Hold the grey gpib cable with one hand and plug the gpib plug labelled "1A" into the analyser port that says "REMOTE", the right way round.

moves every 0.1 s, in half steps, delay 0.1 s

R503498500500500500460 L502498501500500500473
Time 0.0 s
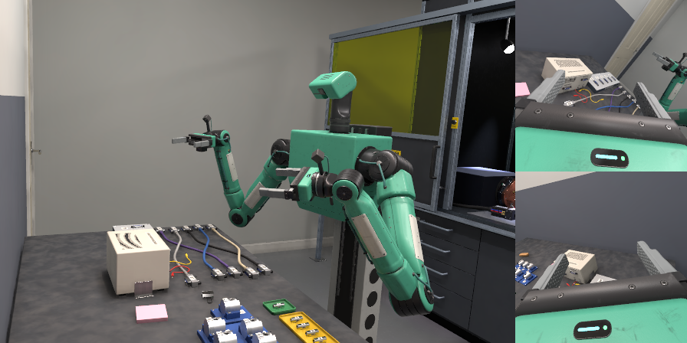C508 R428539675443508418418497557110e489622735 L511551542410507542538466586110e614622531

R504500482508498499460 L495498506502500491500
R509502453521496499460 L485496513504500475500
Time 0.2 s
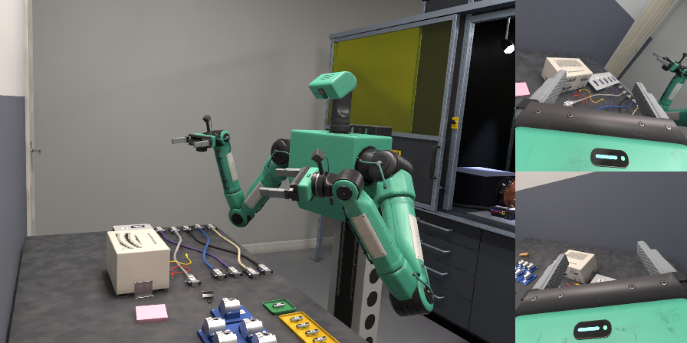C508 R428539675443509418418497557099e489622735 L511551542410508542537465586095e614622531

R510502432532494497460 L476494517507500465500
R509504423538494497463 L475494519508500461500
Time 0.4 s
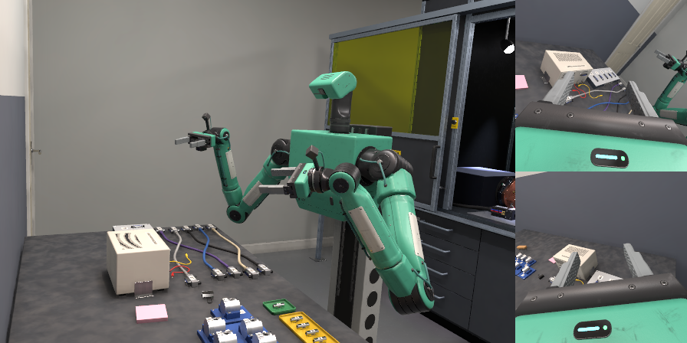C508 R429540669445517418417492555059e486618738 L509551544411517543533460585083e612619526

R512504423538494497500 L476494522510500462500
R515504423535492497500 L477494523508500463500
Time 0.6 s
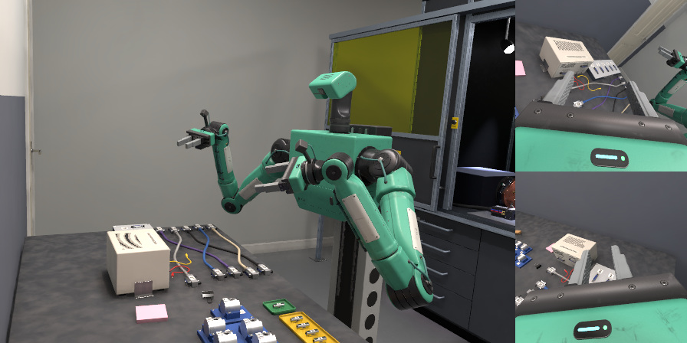C508 R429540661447529421416485552033e479609744 L506550546414528543527453584083e608612519

R515508423535490497500 L477496520506500464500
R515516423535488497500 L477500520506500464500
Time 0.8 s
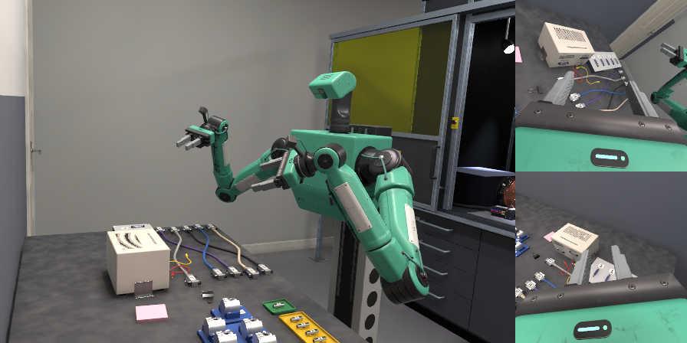C508 R431542650450543425414479545033e468589751 L502550549420541545518446582083e599602512

R516530424534484496500e443380508 L476508522504498462500e436452478
R519546424531480496500e445430473 L470518525501496463500
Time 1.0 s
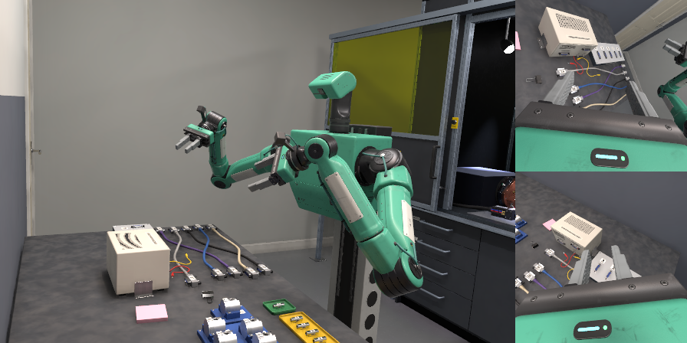C508 R432544644453550428412475540033e464582753 L500550550425548545513443581083e596599511

R521562425525474497500 L465536526494492465500
R521578428519468495500 L460558525487488467500
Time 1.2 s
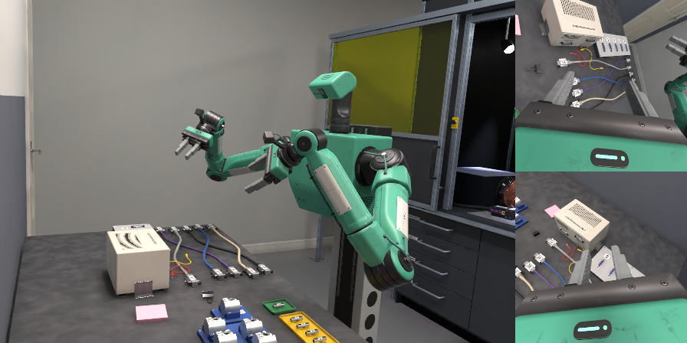C508 R433549637459559431409473531033e459573750 L496553553431558544503442582083e589595509

R524590437512466494500 L460576525481484472500
R523594447505466494500 L463590522475482480500
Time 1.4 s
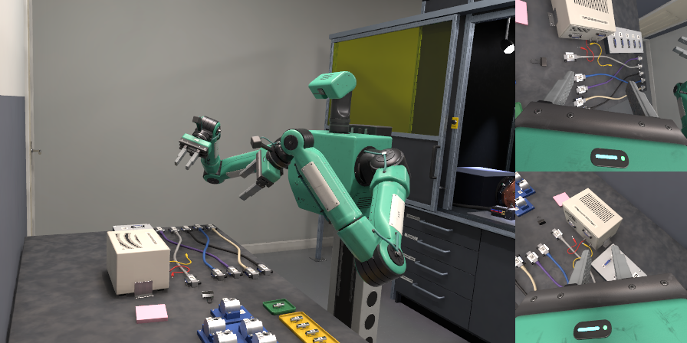C508 R435561628471565430405474515033e455578743 L490563556438570534490449586083e582591509

R524598456502464494500 L467600520470482487500
R524600460501464493500 L468604515469482491500
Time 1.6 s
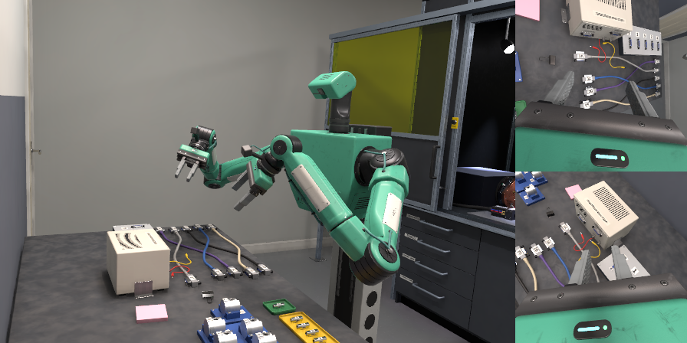C508 R437569624479566428403475506033e456581742 L487571558440575526484457589083e581591510

R521600460501466493500 L466604514469482491500
R520600458501468493500 L468604515471482492500e474530530
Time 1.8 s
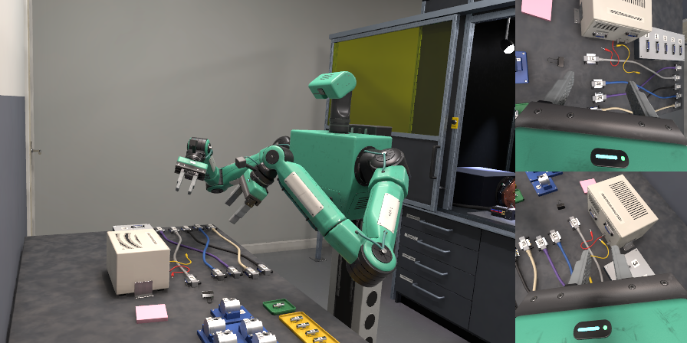C508 R439580620490567426403478493033e458586741 L484582560441580513477468592083e579593512

R520600458502468494500 L466604517471484492500
R522598456504470495500 L465602519473486492500
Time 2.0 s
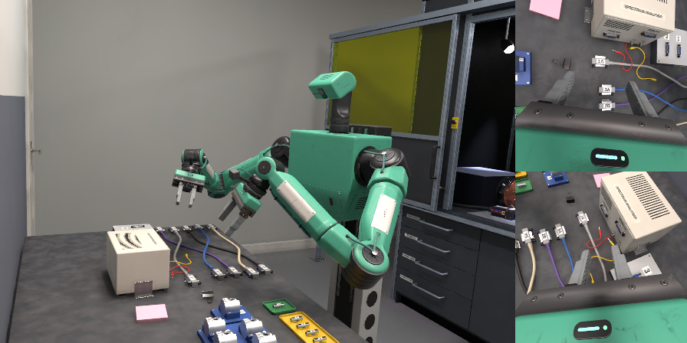C508 R441591615501567426404481481033e460591739 L480593561443582500470479593083e576596515

R519594454505472497500 L462598523477486490500
R518590448507476498500 L459594526484486488500e452498526
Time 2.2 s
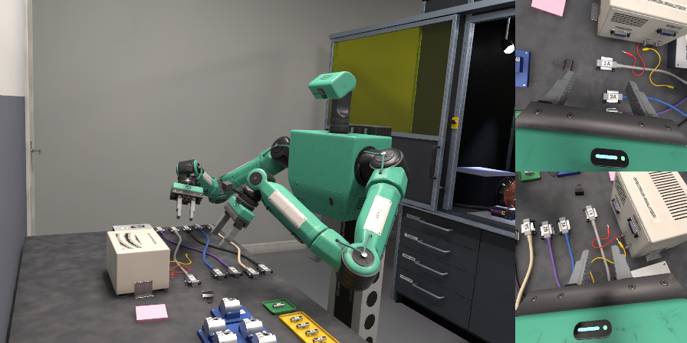C508 R443602610511568428406483470033e461596735 L476604563446584489464489593083e573599518

R514582450508482499500 L462582526490488487500e450488522
R513566457510488500500 L468566521494492488500e456482514
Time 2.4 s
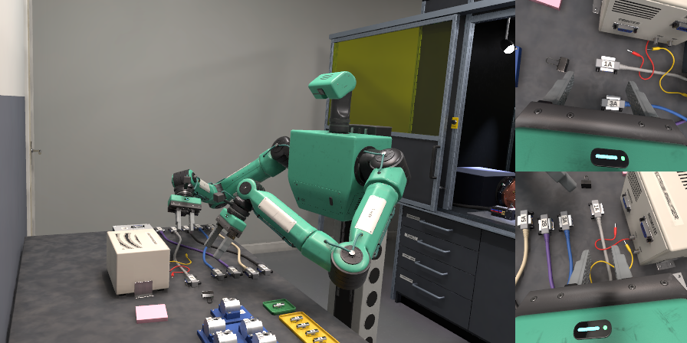C508 R445612605518570431409485462033e461601729 L471614566451586482459496591083e568600522

R509540472507492501500 L480542515496496492500e467480507
L492516507e484484500
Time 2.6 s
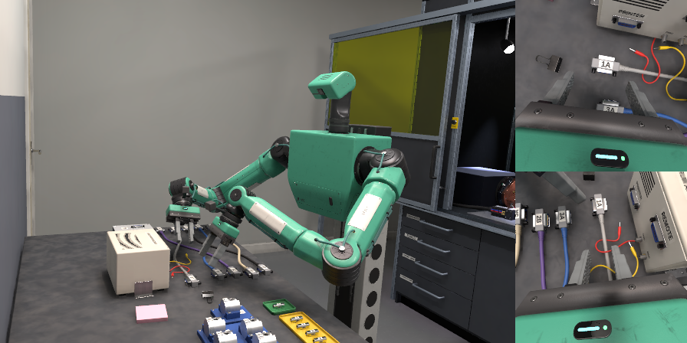C508 R446619601520572434411486457033e461604723 L468621568456587479457500590083e563598523

hold
hold
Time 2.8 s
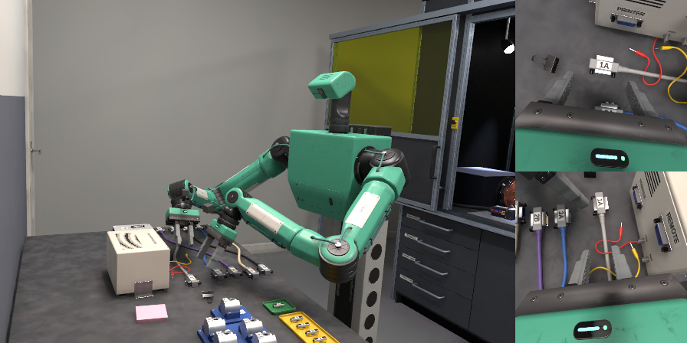C508 R446620600521573435411487456033e461605721 L467622569456587478457501590083e561596523

R503498500
hold
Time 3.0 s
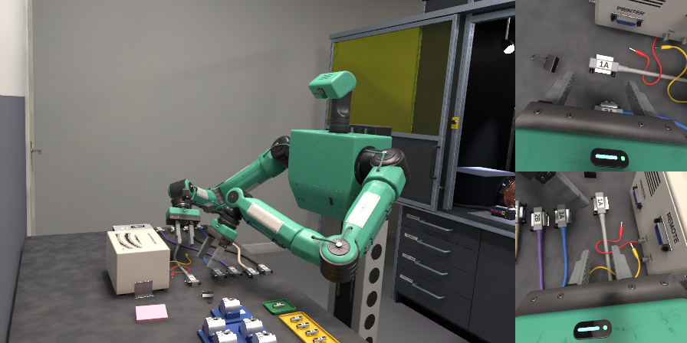C508 R446620600521573435411486457033e461604721 L467622569456587479457500590083e561596523

hold
R504496498
L506496499
hold
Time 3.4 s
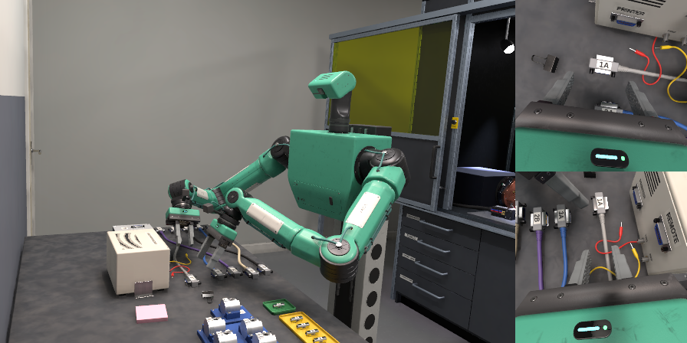C508 R446620600521573435411486457033e461605721 L467622569456587479457500590083e561596523

L503498500
hold
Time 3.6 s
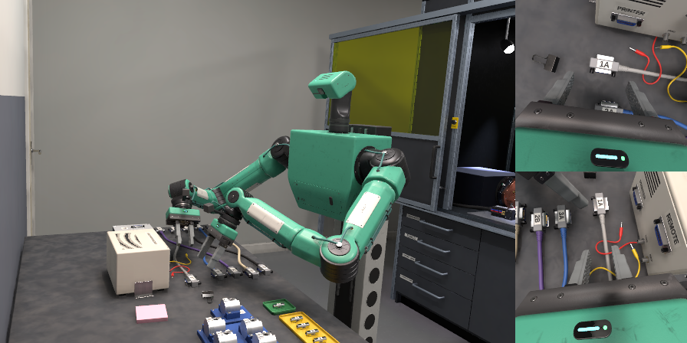C508 R446619600521573435411486457033e461605721 L467622569456587479457500590083e561596523

R503502500502500501493 L500502500500500500490
R498522496506502505500 L494520498
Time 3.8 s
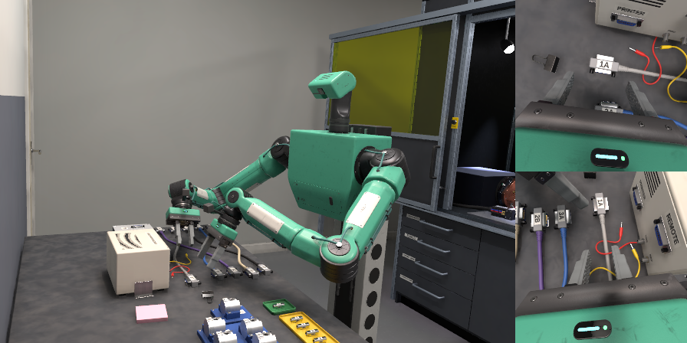C508 R446620600521573435411486457033e461605721 L467622569456587479457500590083e561596523

R492546491512504507500 L487542497
R489560489514504508500 L481554498
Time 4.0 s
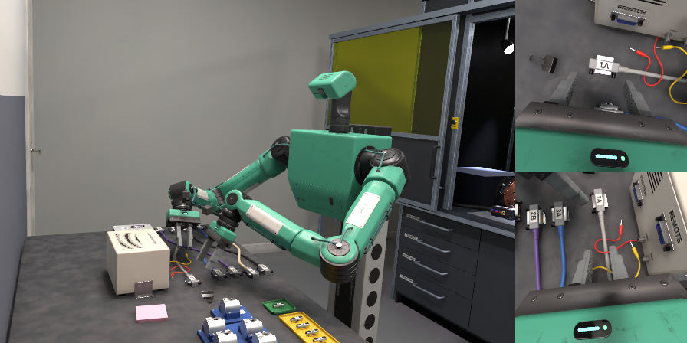C508 R445623599519575437411486457026e461605721 L466625569456587479457500590073e561596524

R489560489514504508500 L484554498
R495550493511502506500e506518479 L493546499
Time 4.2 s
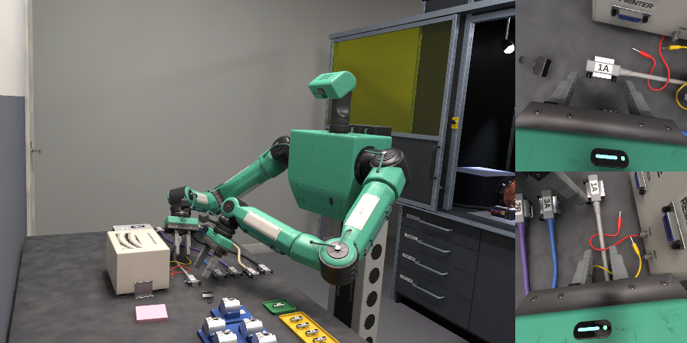C508 R444630598516579440411486457026e461606718 L464631568456587479457500590073e561598525

R500536497 L500536500
R501518498502502501500 L500518500502500501500
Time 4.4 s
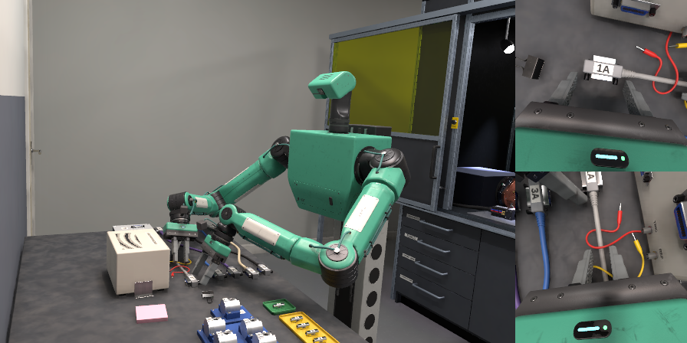C508 R443635598514581443411486457026e461607716 L463636568456587479457500590073e562600526

hold
R500500500
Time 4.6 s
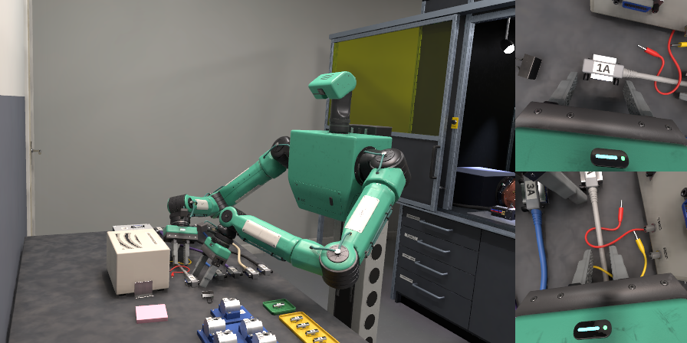C508 R443636598514581443410486458026e462608716 L463637569456587479457500590073e562601527

hold
hold
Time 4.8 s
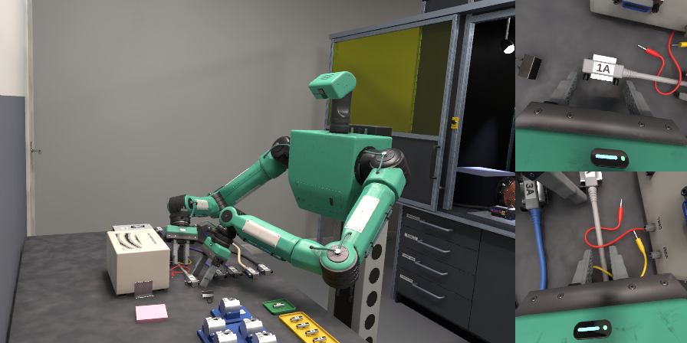C508 R443637598514581443410486458026e462608716 L463637569456587479457500590073e562601527

L503504500501500498460
L503504500501500498460
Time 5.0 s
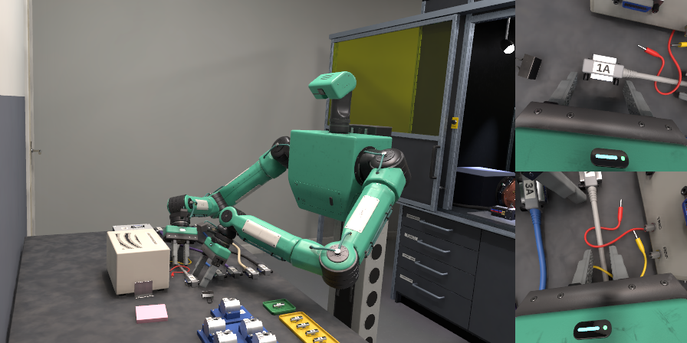C508 R443637598514581443410486458026e462608716 L463637569456587479457500590072e562601527

L503504500500500500460
L503504500500500500490
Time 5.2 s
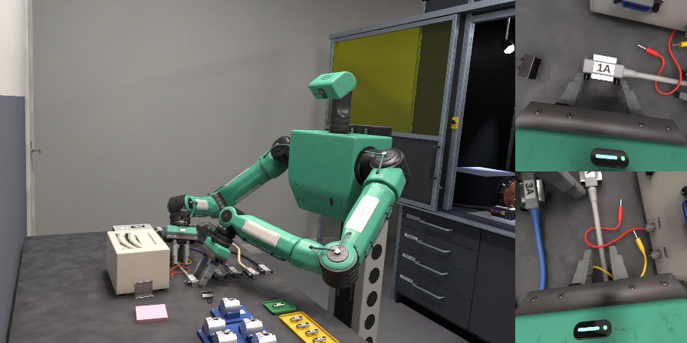C508 R443637598513581443410486458026e462608716 L463637569457588479457500590054e562601527

L501504498500500500490
L501504498500500500490
hold
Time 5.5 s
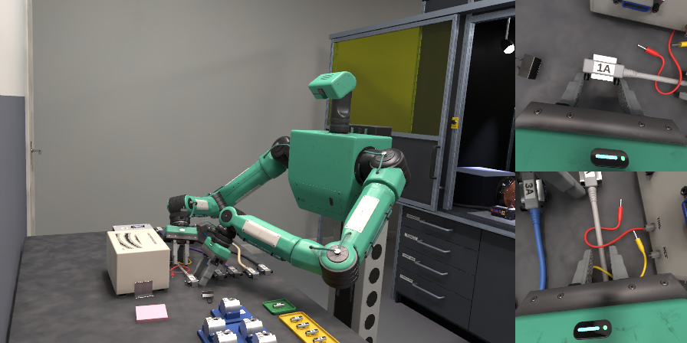C508 R443637598513581443410486458026e462608716 L463637569456588479457500590053e562601527

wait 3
L503492500
L503480500
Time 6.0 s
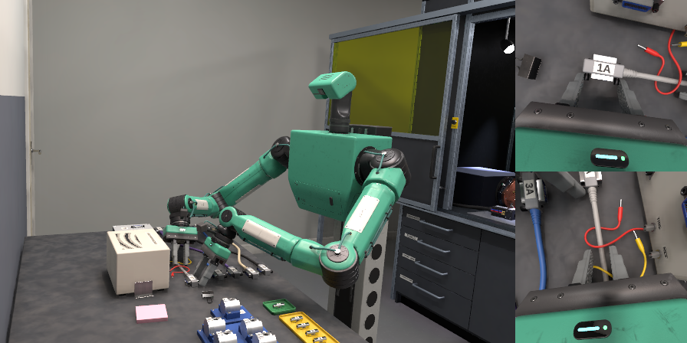C508 R443637598513581443410486458026e462608716 L463637569456588479457500590053e562601527

L501466498
R503494502500500500474 L502458501
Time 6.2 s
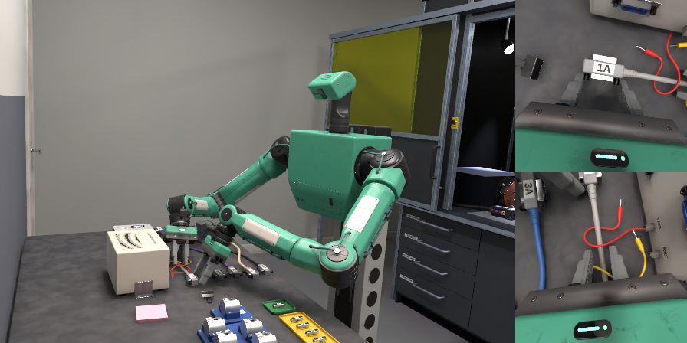C508 R443637597514581443410486458026e462608716 L463635568457588479457500590053e562601526

R501482506 L501458506
R496470512 L496460515
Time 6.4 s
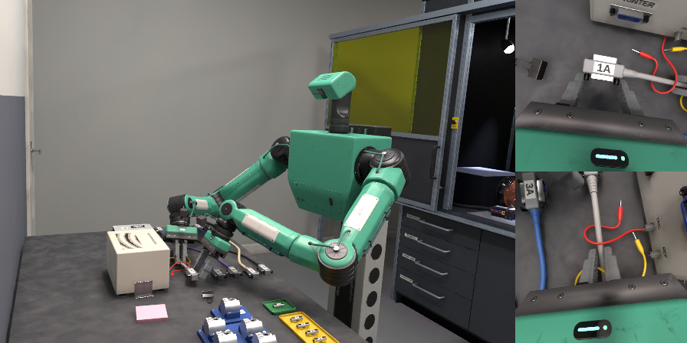C508 R443636598514581443410486458008e462608716 L463631569457588479457500590053e561599526

R487460526 L486456525502498501500
R479454537502498501500 L477452536
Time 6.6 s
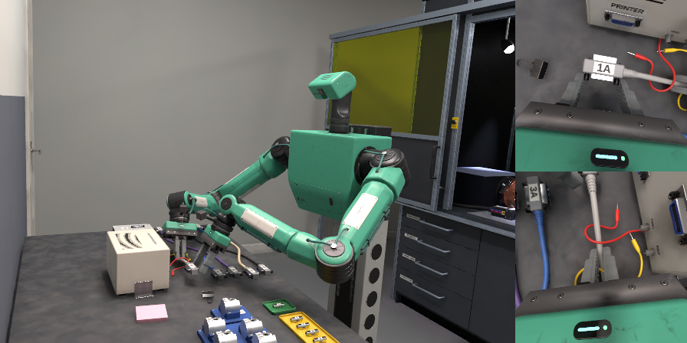C508 R442632599514581443410486458008e461607717 L462627570457588479457500590053e559598526

R469458547 L467458548e445472528
R459468552 L460468555e438458528
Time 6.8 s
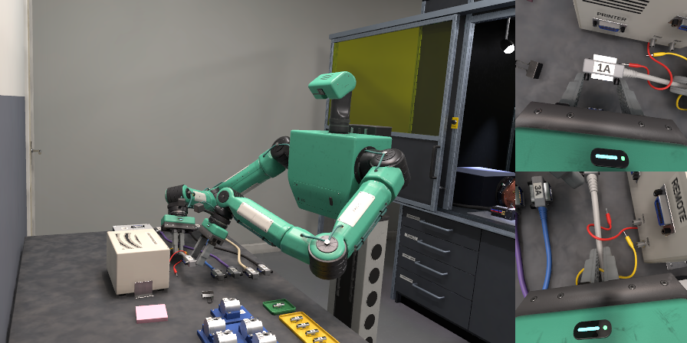C508 R438626605514581443411485458008e459602722 L458621576457588479456500590053e551594530

R456474557500498500500 L456476557502498501500e437462535
R454478556 L454480558502498501500
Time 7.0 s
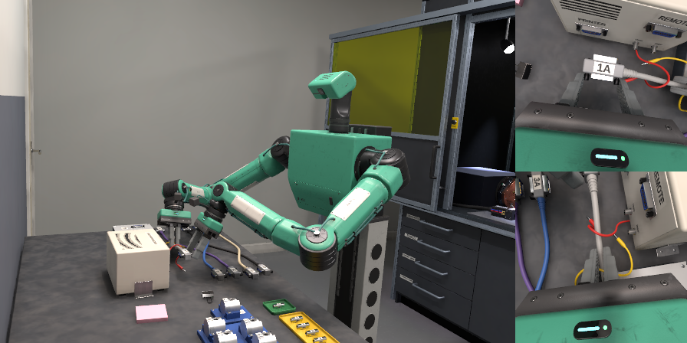C508 R434624609514581443411485458008e459601724 L454619580457588479456500590053e548592531

R452480551502498501500 L454482556e445474548
R454482546 L455484548500498503500e448458538
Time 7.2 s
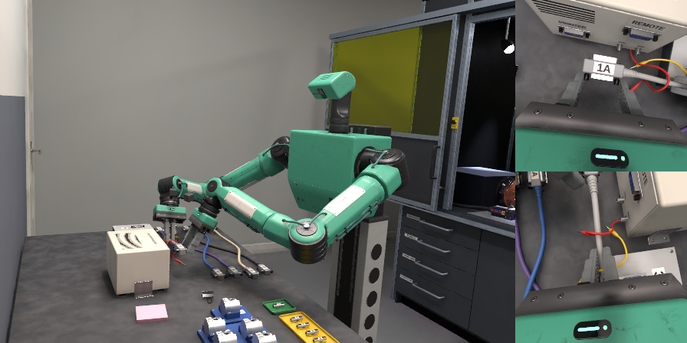C508 R429622615514581443411486457008e458598728 L449618587458588479455500589053e542589536

R458488531 L456488534e458462531
R465494516 L464494520
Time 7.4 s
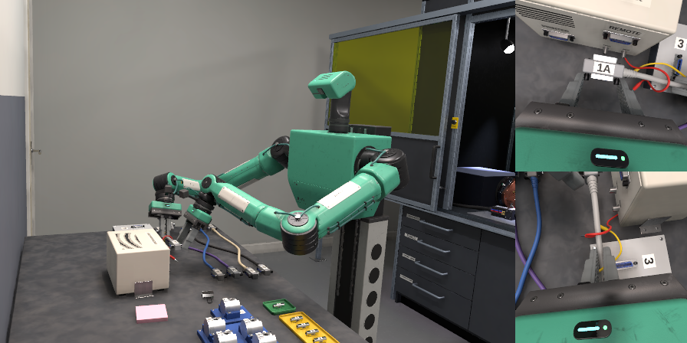C508 R423620620514581444411485457008e458595731 L444616591457588478455500589053e536585540

R479496504499498502500 L479496507
hold
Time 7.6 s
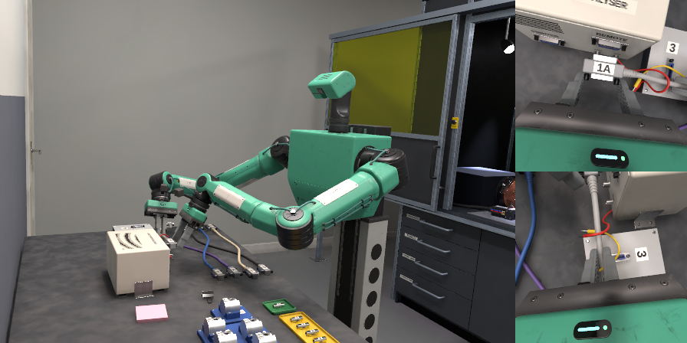C508 R419620622514581444411486457008e457594731 L440616593457588478454500589053e533582543

hold
L504498501500500500500
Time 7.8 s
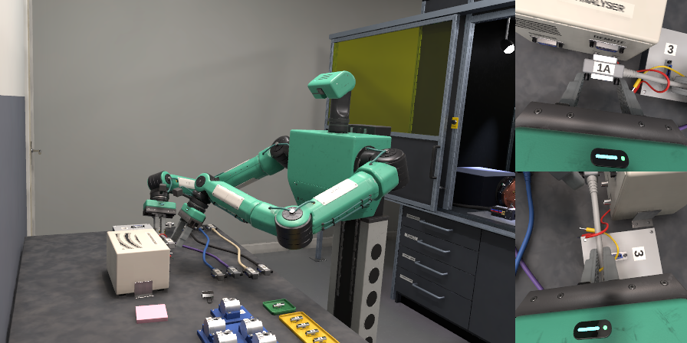C508 R419620622514581443411485456008e457594731 L440616593457588478455500589053e533582543

hold
L502498501
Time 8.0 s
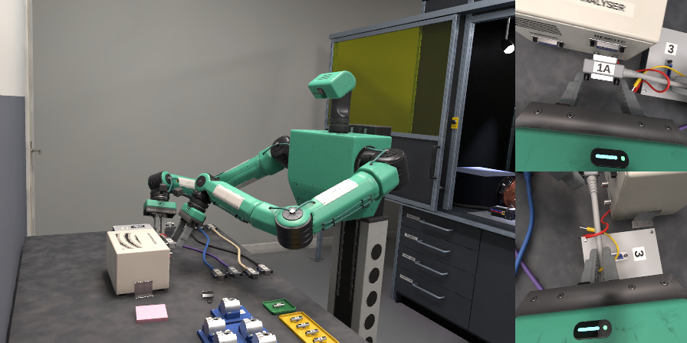C508 R419620622514581443411485456008e457594731 L440616593457588478455500589053e532582543

hold
hold
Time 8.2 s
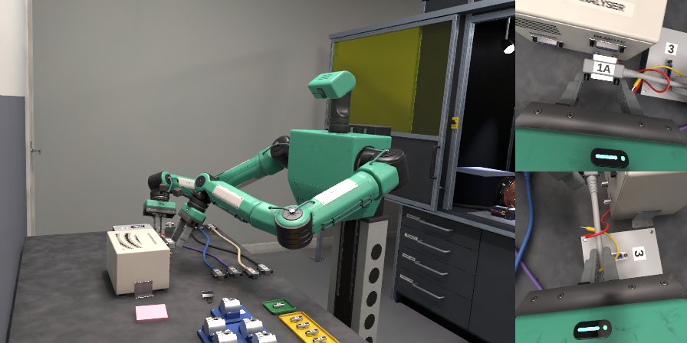C508 R419620622514581443411485456008e457594731 L440616593457588478455500589053e532582543

R498500496 L497500498499502502500
R493502492 L491500495499504502500
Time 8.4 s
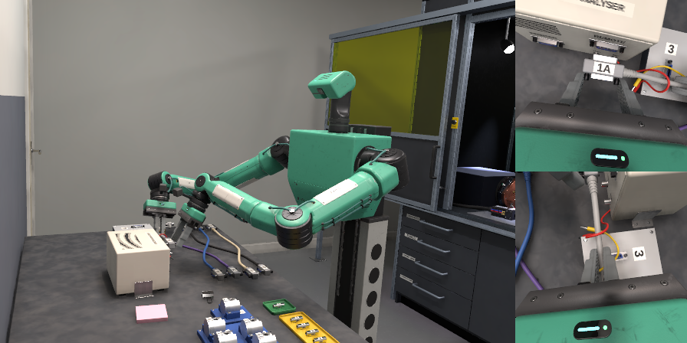C508 R419620622514581443411485456008e457594731 L440616593457588478455500589053e532582544

R493502492 L491500495
R495500493 L494500495
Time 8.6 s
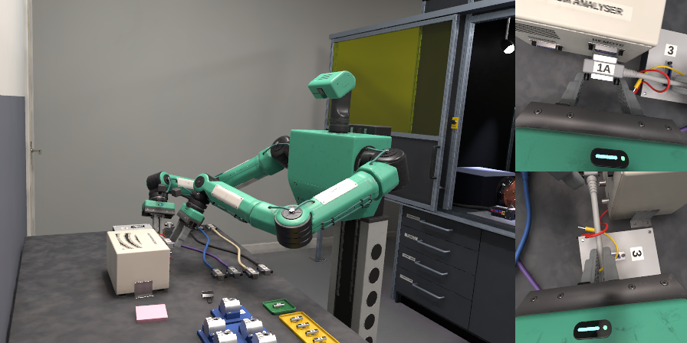C508 R418621621514581443411485456008e457594730 L438616592457587478456501590053e532581544

R498498493 L495498496
R496498492 L495496496
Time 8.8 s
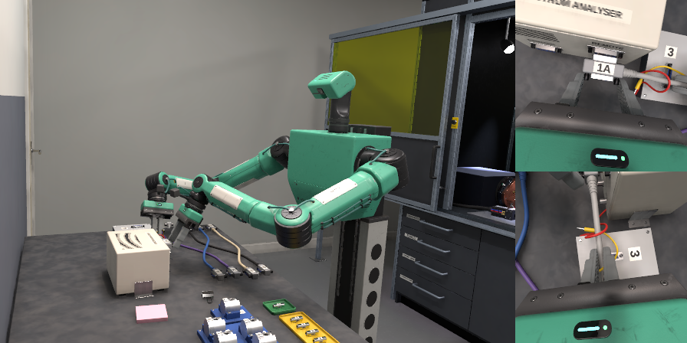C508 R417621621514581443411485456008e457594730 L438617592457587478456501590053e532581544

R495498493 L491496495
R495498493 L489498494
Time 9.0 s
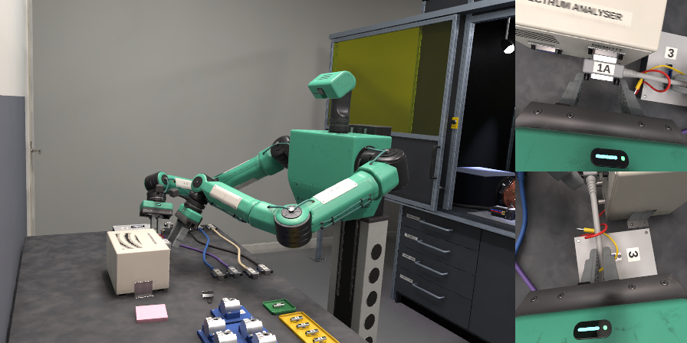C508 R416621620514581444411485456008e456594729 L437617591457588478456501590053e532581544

L487498495
L483498492
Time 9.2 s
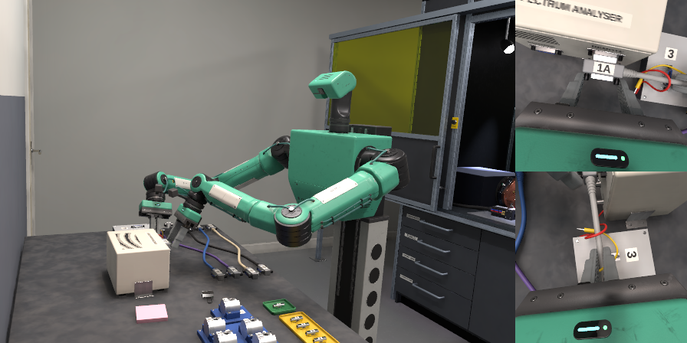C508 R416621620514581444411485456008e456594728 L437617591458588478456501590053e531581544

hold
hold
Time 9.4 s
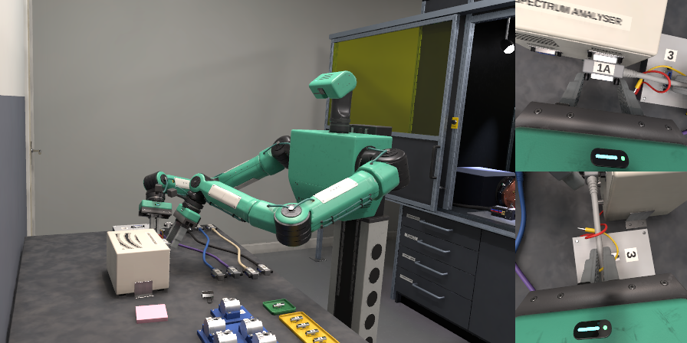C508 R415621620514581444411485456008e456594728 L436617591458588478456501590053e531580545

L497498498
R504498498 L504498501
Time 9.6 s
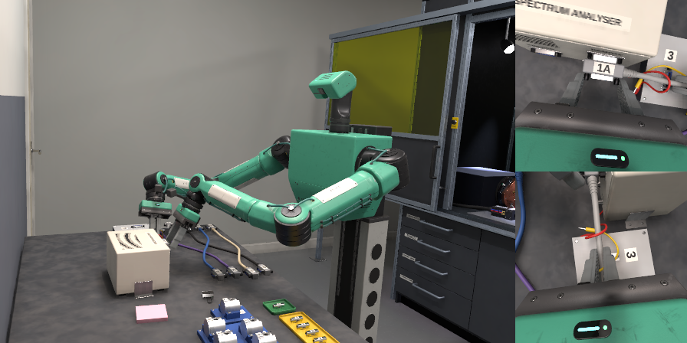C508 R415621620514581444411485456008e456594728 L436617591458588478456501590053e531580545

L506498502
hold
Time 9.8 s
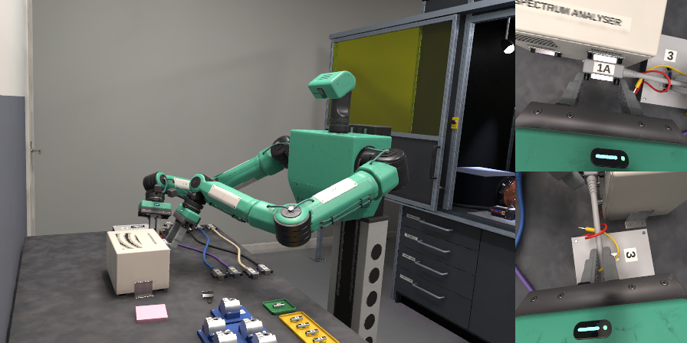C508 R415621620514581443411485456008e456594728 L436617591457588478456501590053e531581544

hold
R506498499
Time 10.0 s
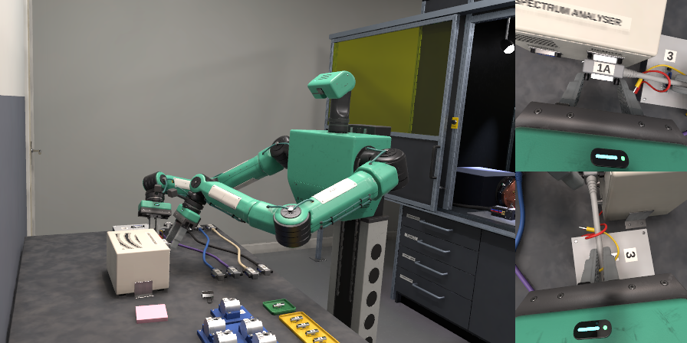C508 R415621620514581443411485456008e456594728 L436617591457587478456501590053e531581544

L503496502
hold
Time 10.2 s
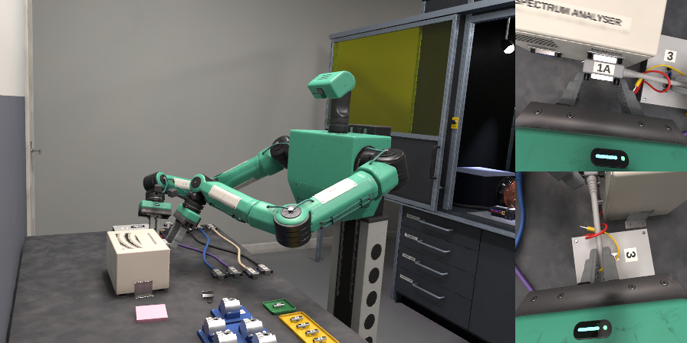C508 R415621620514581443411485456008e456594728 L436617591457587478456501590053e531581544

hold
hold
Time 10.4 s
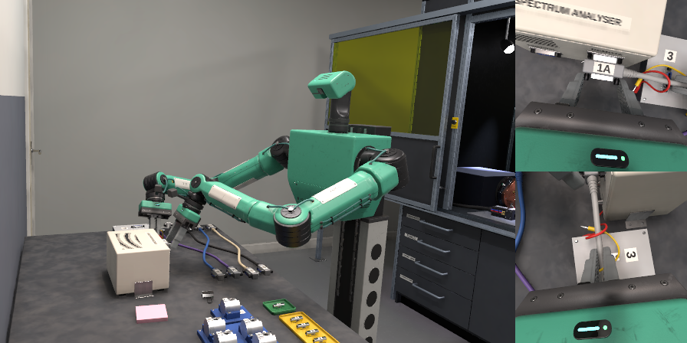C508 R415621620514581443411485456008e456594728 L436617591457587478456501590053e531581544

hold
R504498498500500500518 L506498502500500500521
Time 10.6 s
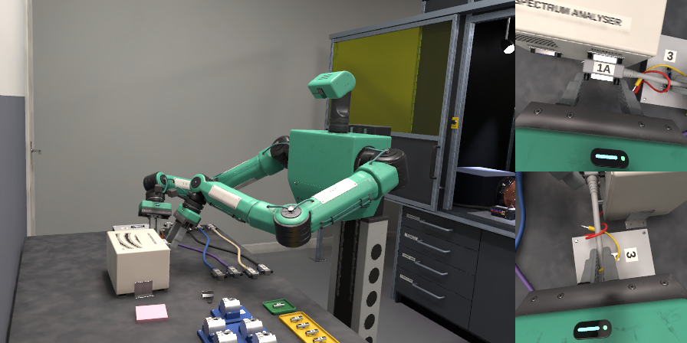C508 R415621620514581443411485456008e456594728 L436617591457587478456501590053e531581544

hold
hold
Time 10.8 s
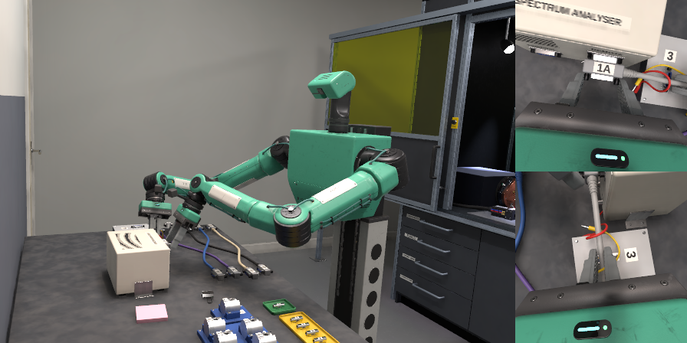C508 R415621620514581443411485457021e456594728 L436617591457587478456501590064e531581544

L503498500
R502492504 L503494500
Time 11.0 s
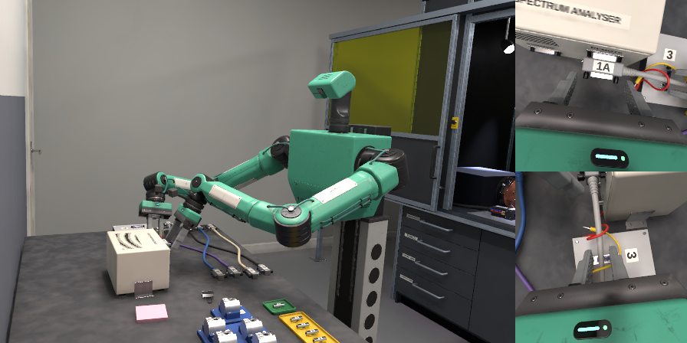C508 R416621619514581443411485456026e456594728 L436617591457587478456501590074e531581544

R503470515 L515470504
R505442529 L531442509
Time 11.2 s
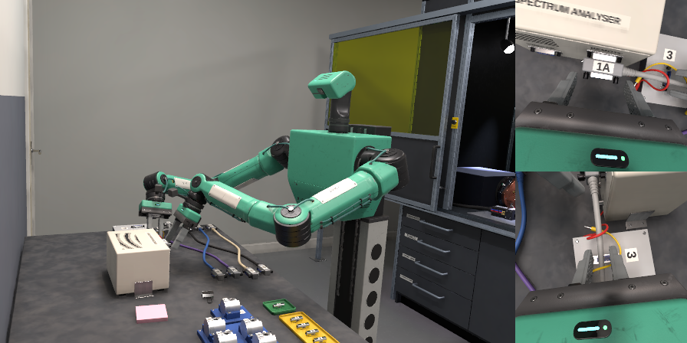C508 R416620620514581443411485456026e456594728 L436616591457588478456501590074e531581544

R520424546 L552424508
R538420558500500500529 L569420503e511470463
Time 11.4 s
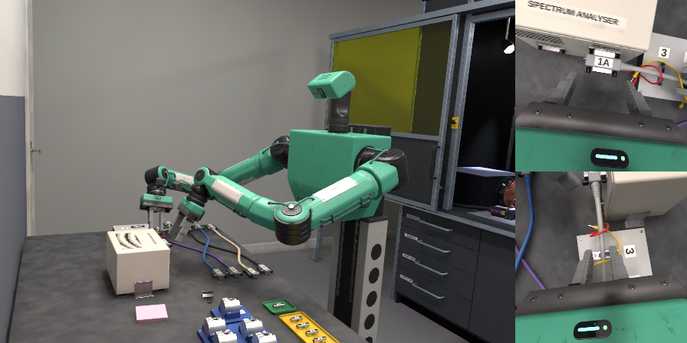C508 R416613624514581443411485457026e456591731 L440609592457587478456501590074e531579543

R553428562 L581426494e516450447
R562432561 L585432488500500500500e521440440
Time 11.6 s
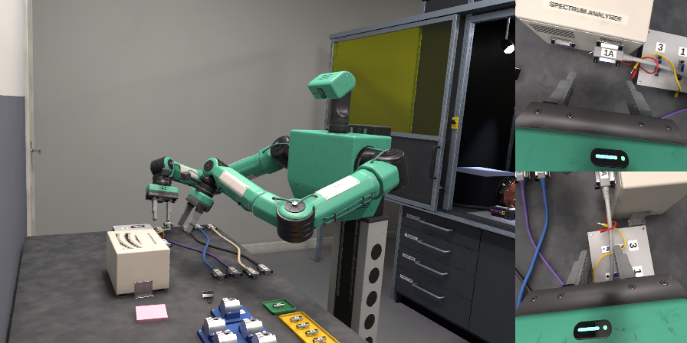C508 R421605630514581443411485457049e456587737 L448601593456587478456501590074e533576539

R558442556 L580442489e522446449
R548452545501498498500 L566452490e519448459
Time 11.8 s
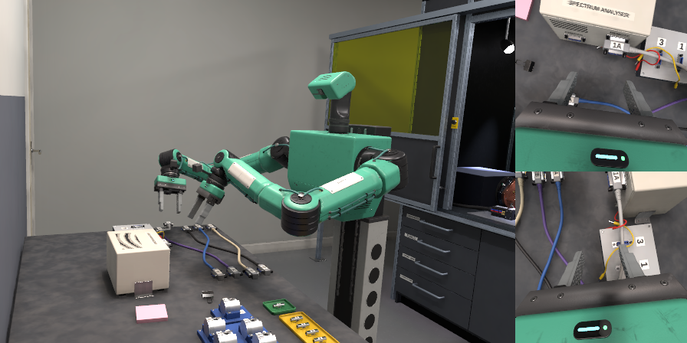C508 R427598636513581443411484457055e459581745 L456594591456587478456500590074e535569532

R530472526 L539472492e510462477
R513490510 L515490497e504480488
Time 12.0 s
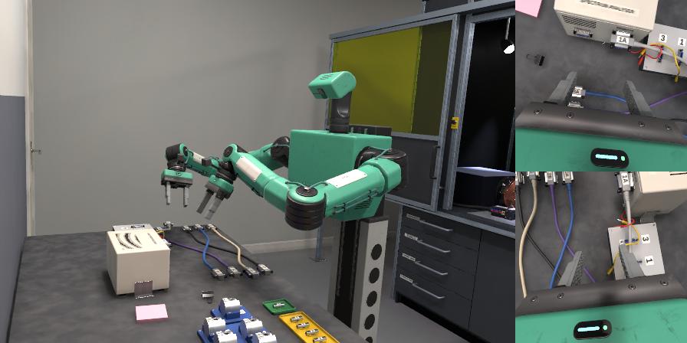C508 R431594641514581444411485456055e461576752 L462589590456587478456501590074e537564528

Le498494499
hold
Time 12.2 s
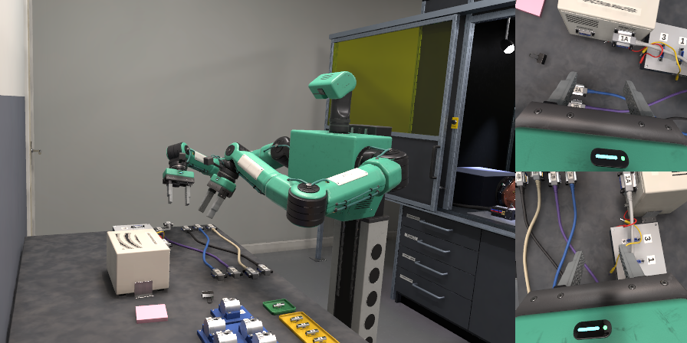C508 R432593641514581444411485456055e461574753 L463589590456587478456501590074e538562527

hold
hold
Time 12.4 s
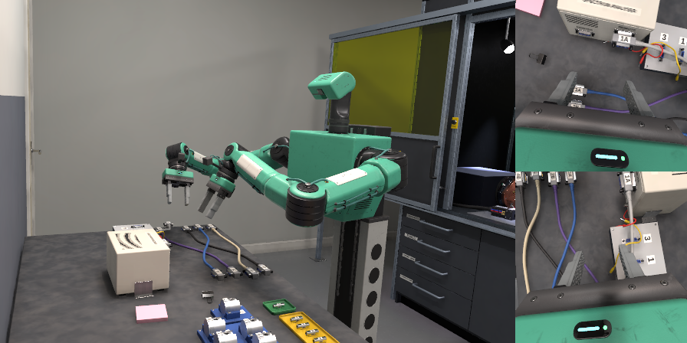C508 R431593641515581444411485456055e461574753 L463589590457587478456501590074e537561527

R504496501 L506496499
L507496501
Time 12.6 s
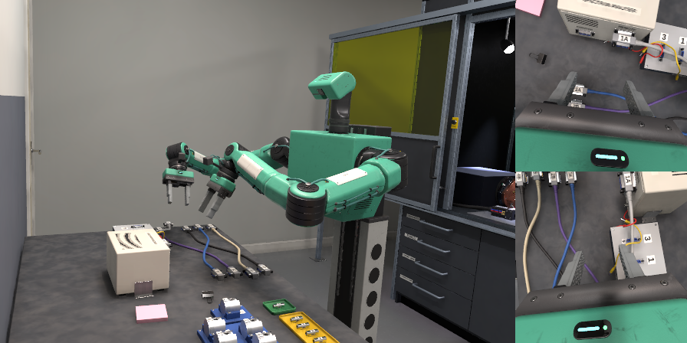C508 R432593641515581444411485456055e461574753 L463589590457587478456501590074e537561527

R504498501 L504498501
R504498501
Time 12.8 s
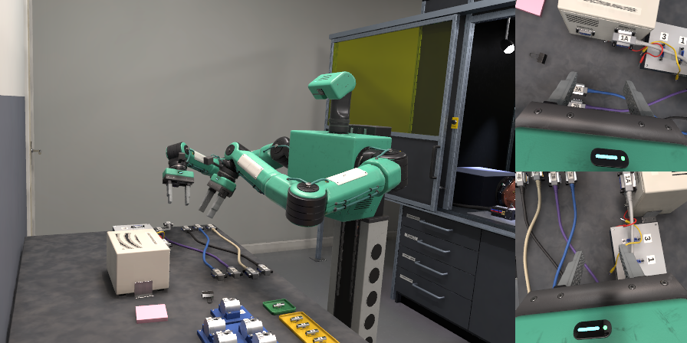C508 R432593641515581444411485456055e461574753 L463589590457587478456501590074e538561527

hold
hold
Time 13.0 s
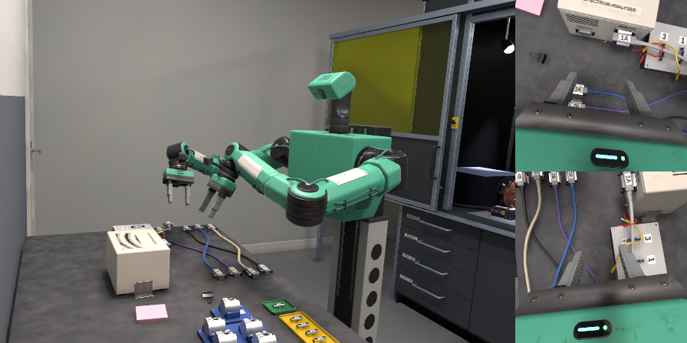C508 R432593641515581444411485456055e461574753 L463589590457587478456501590074e537561527

hold
hold
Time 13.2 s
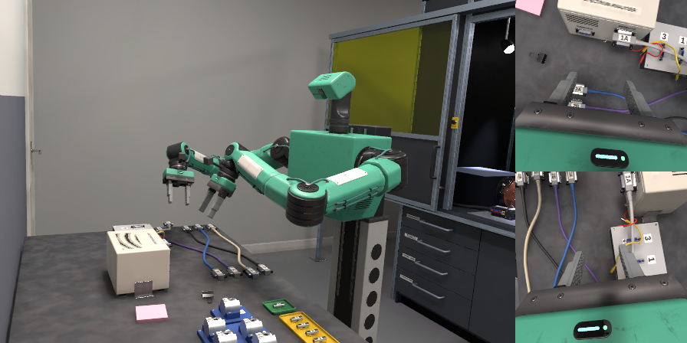C508 R432593641515581444411485456055e461574753 L463589590457587478456501590074e537561527

hold
hold
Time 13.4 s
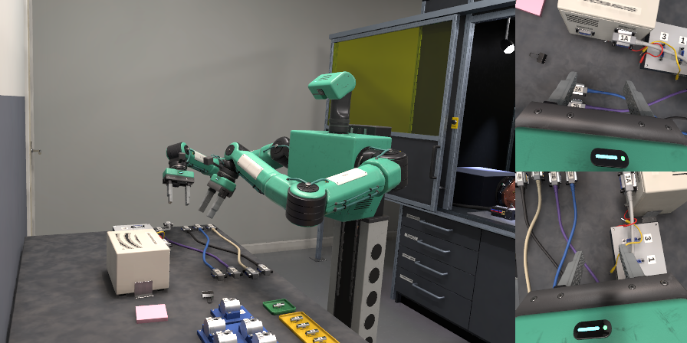C508 R432593641515581444411485456055e461574753 L463589590457587478456501590074e537561527

hold
hold
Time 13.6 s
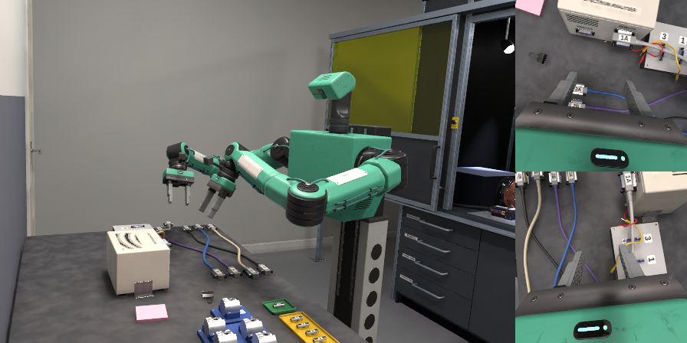C508 R432593641515581444411485456055e461574753 L463589590457587478456501590074e537561527

done
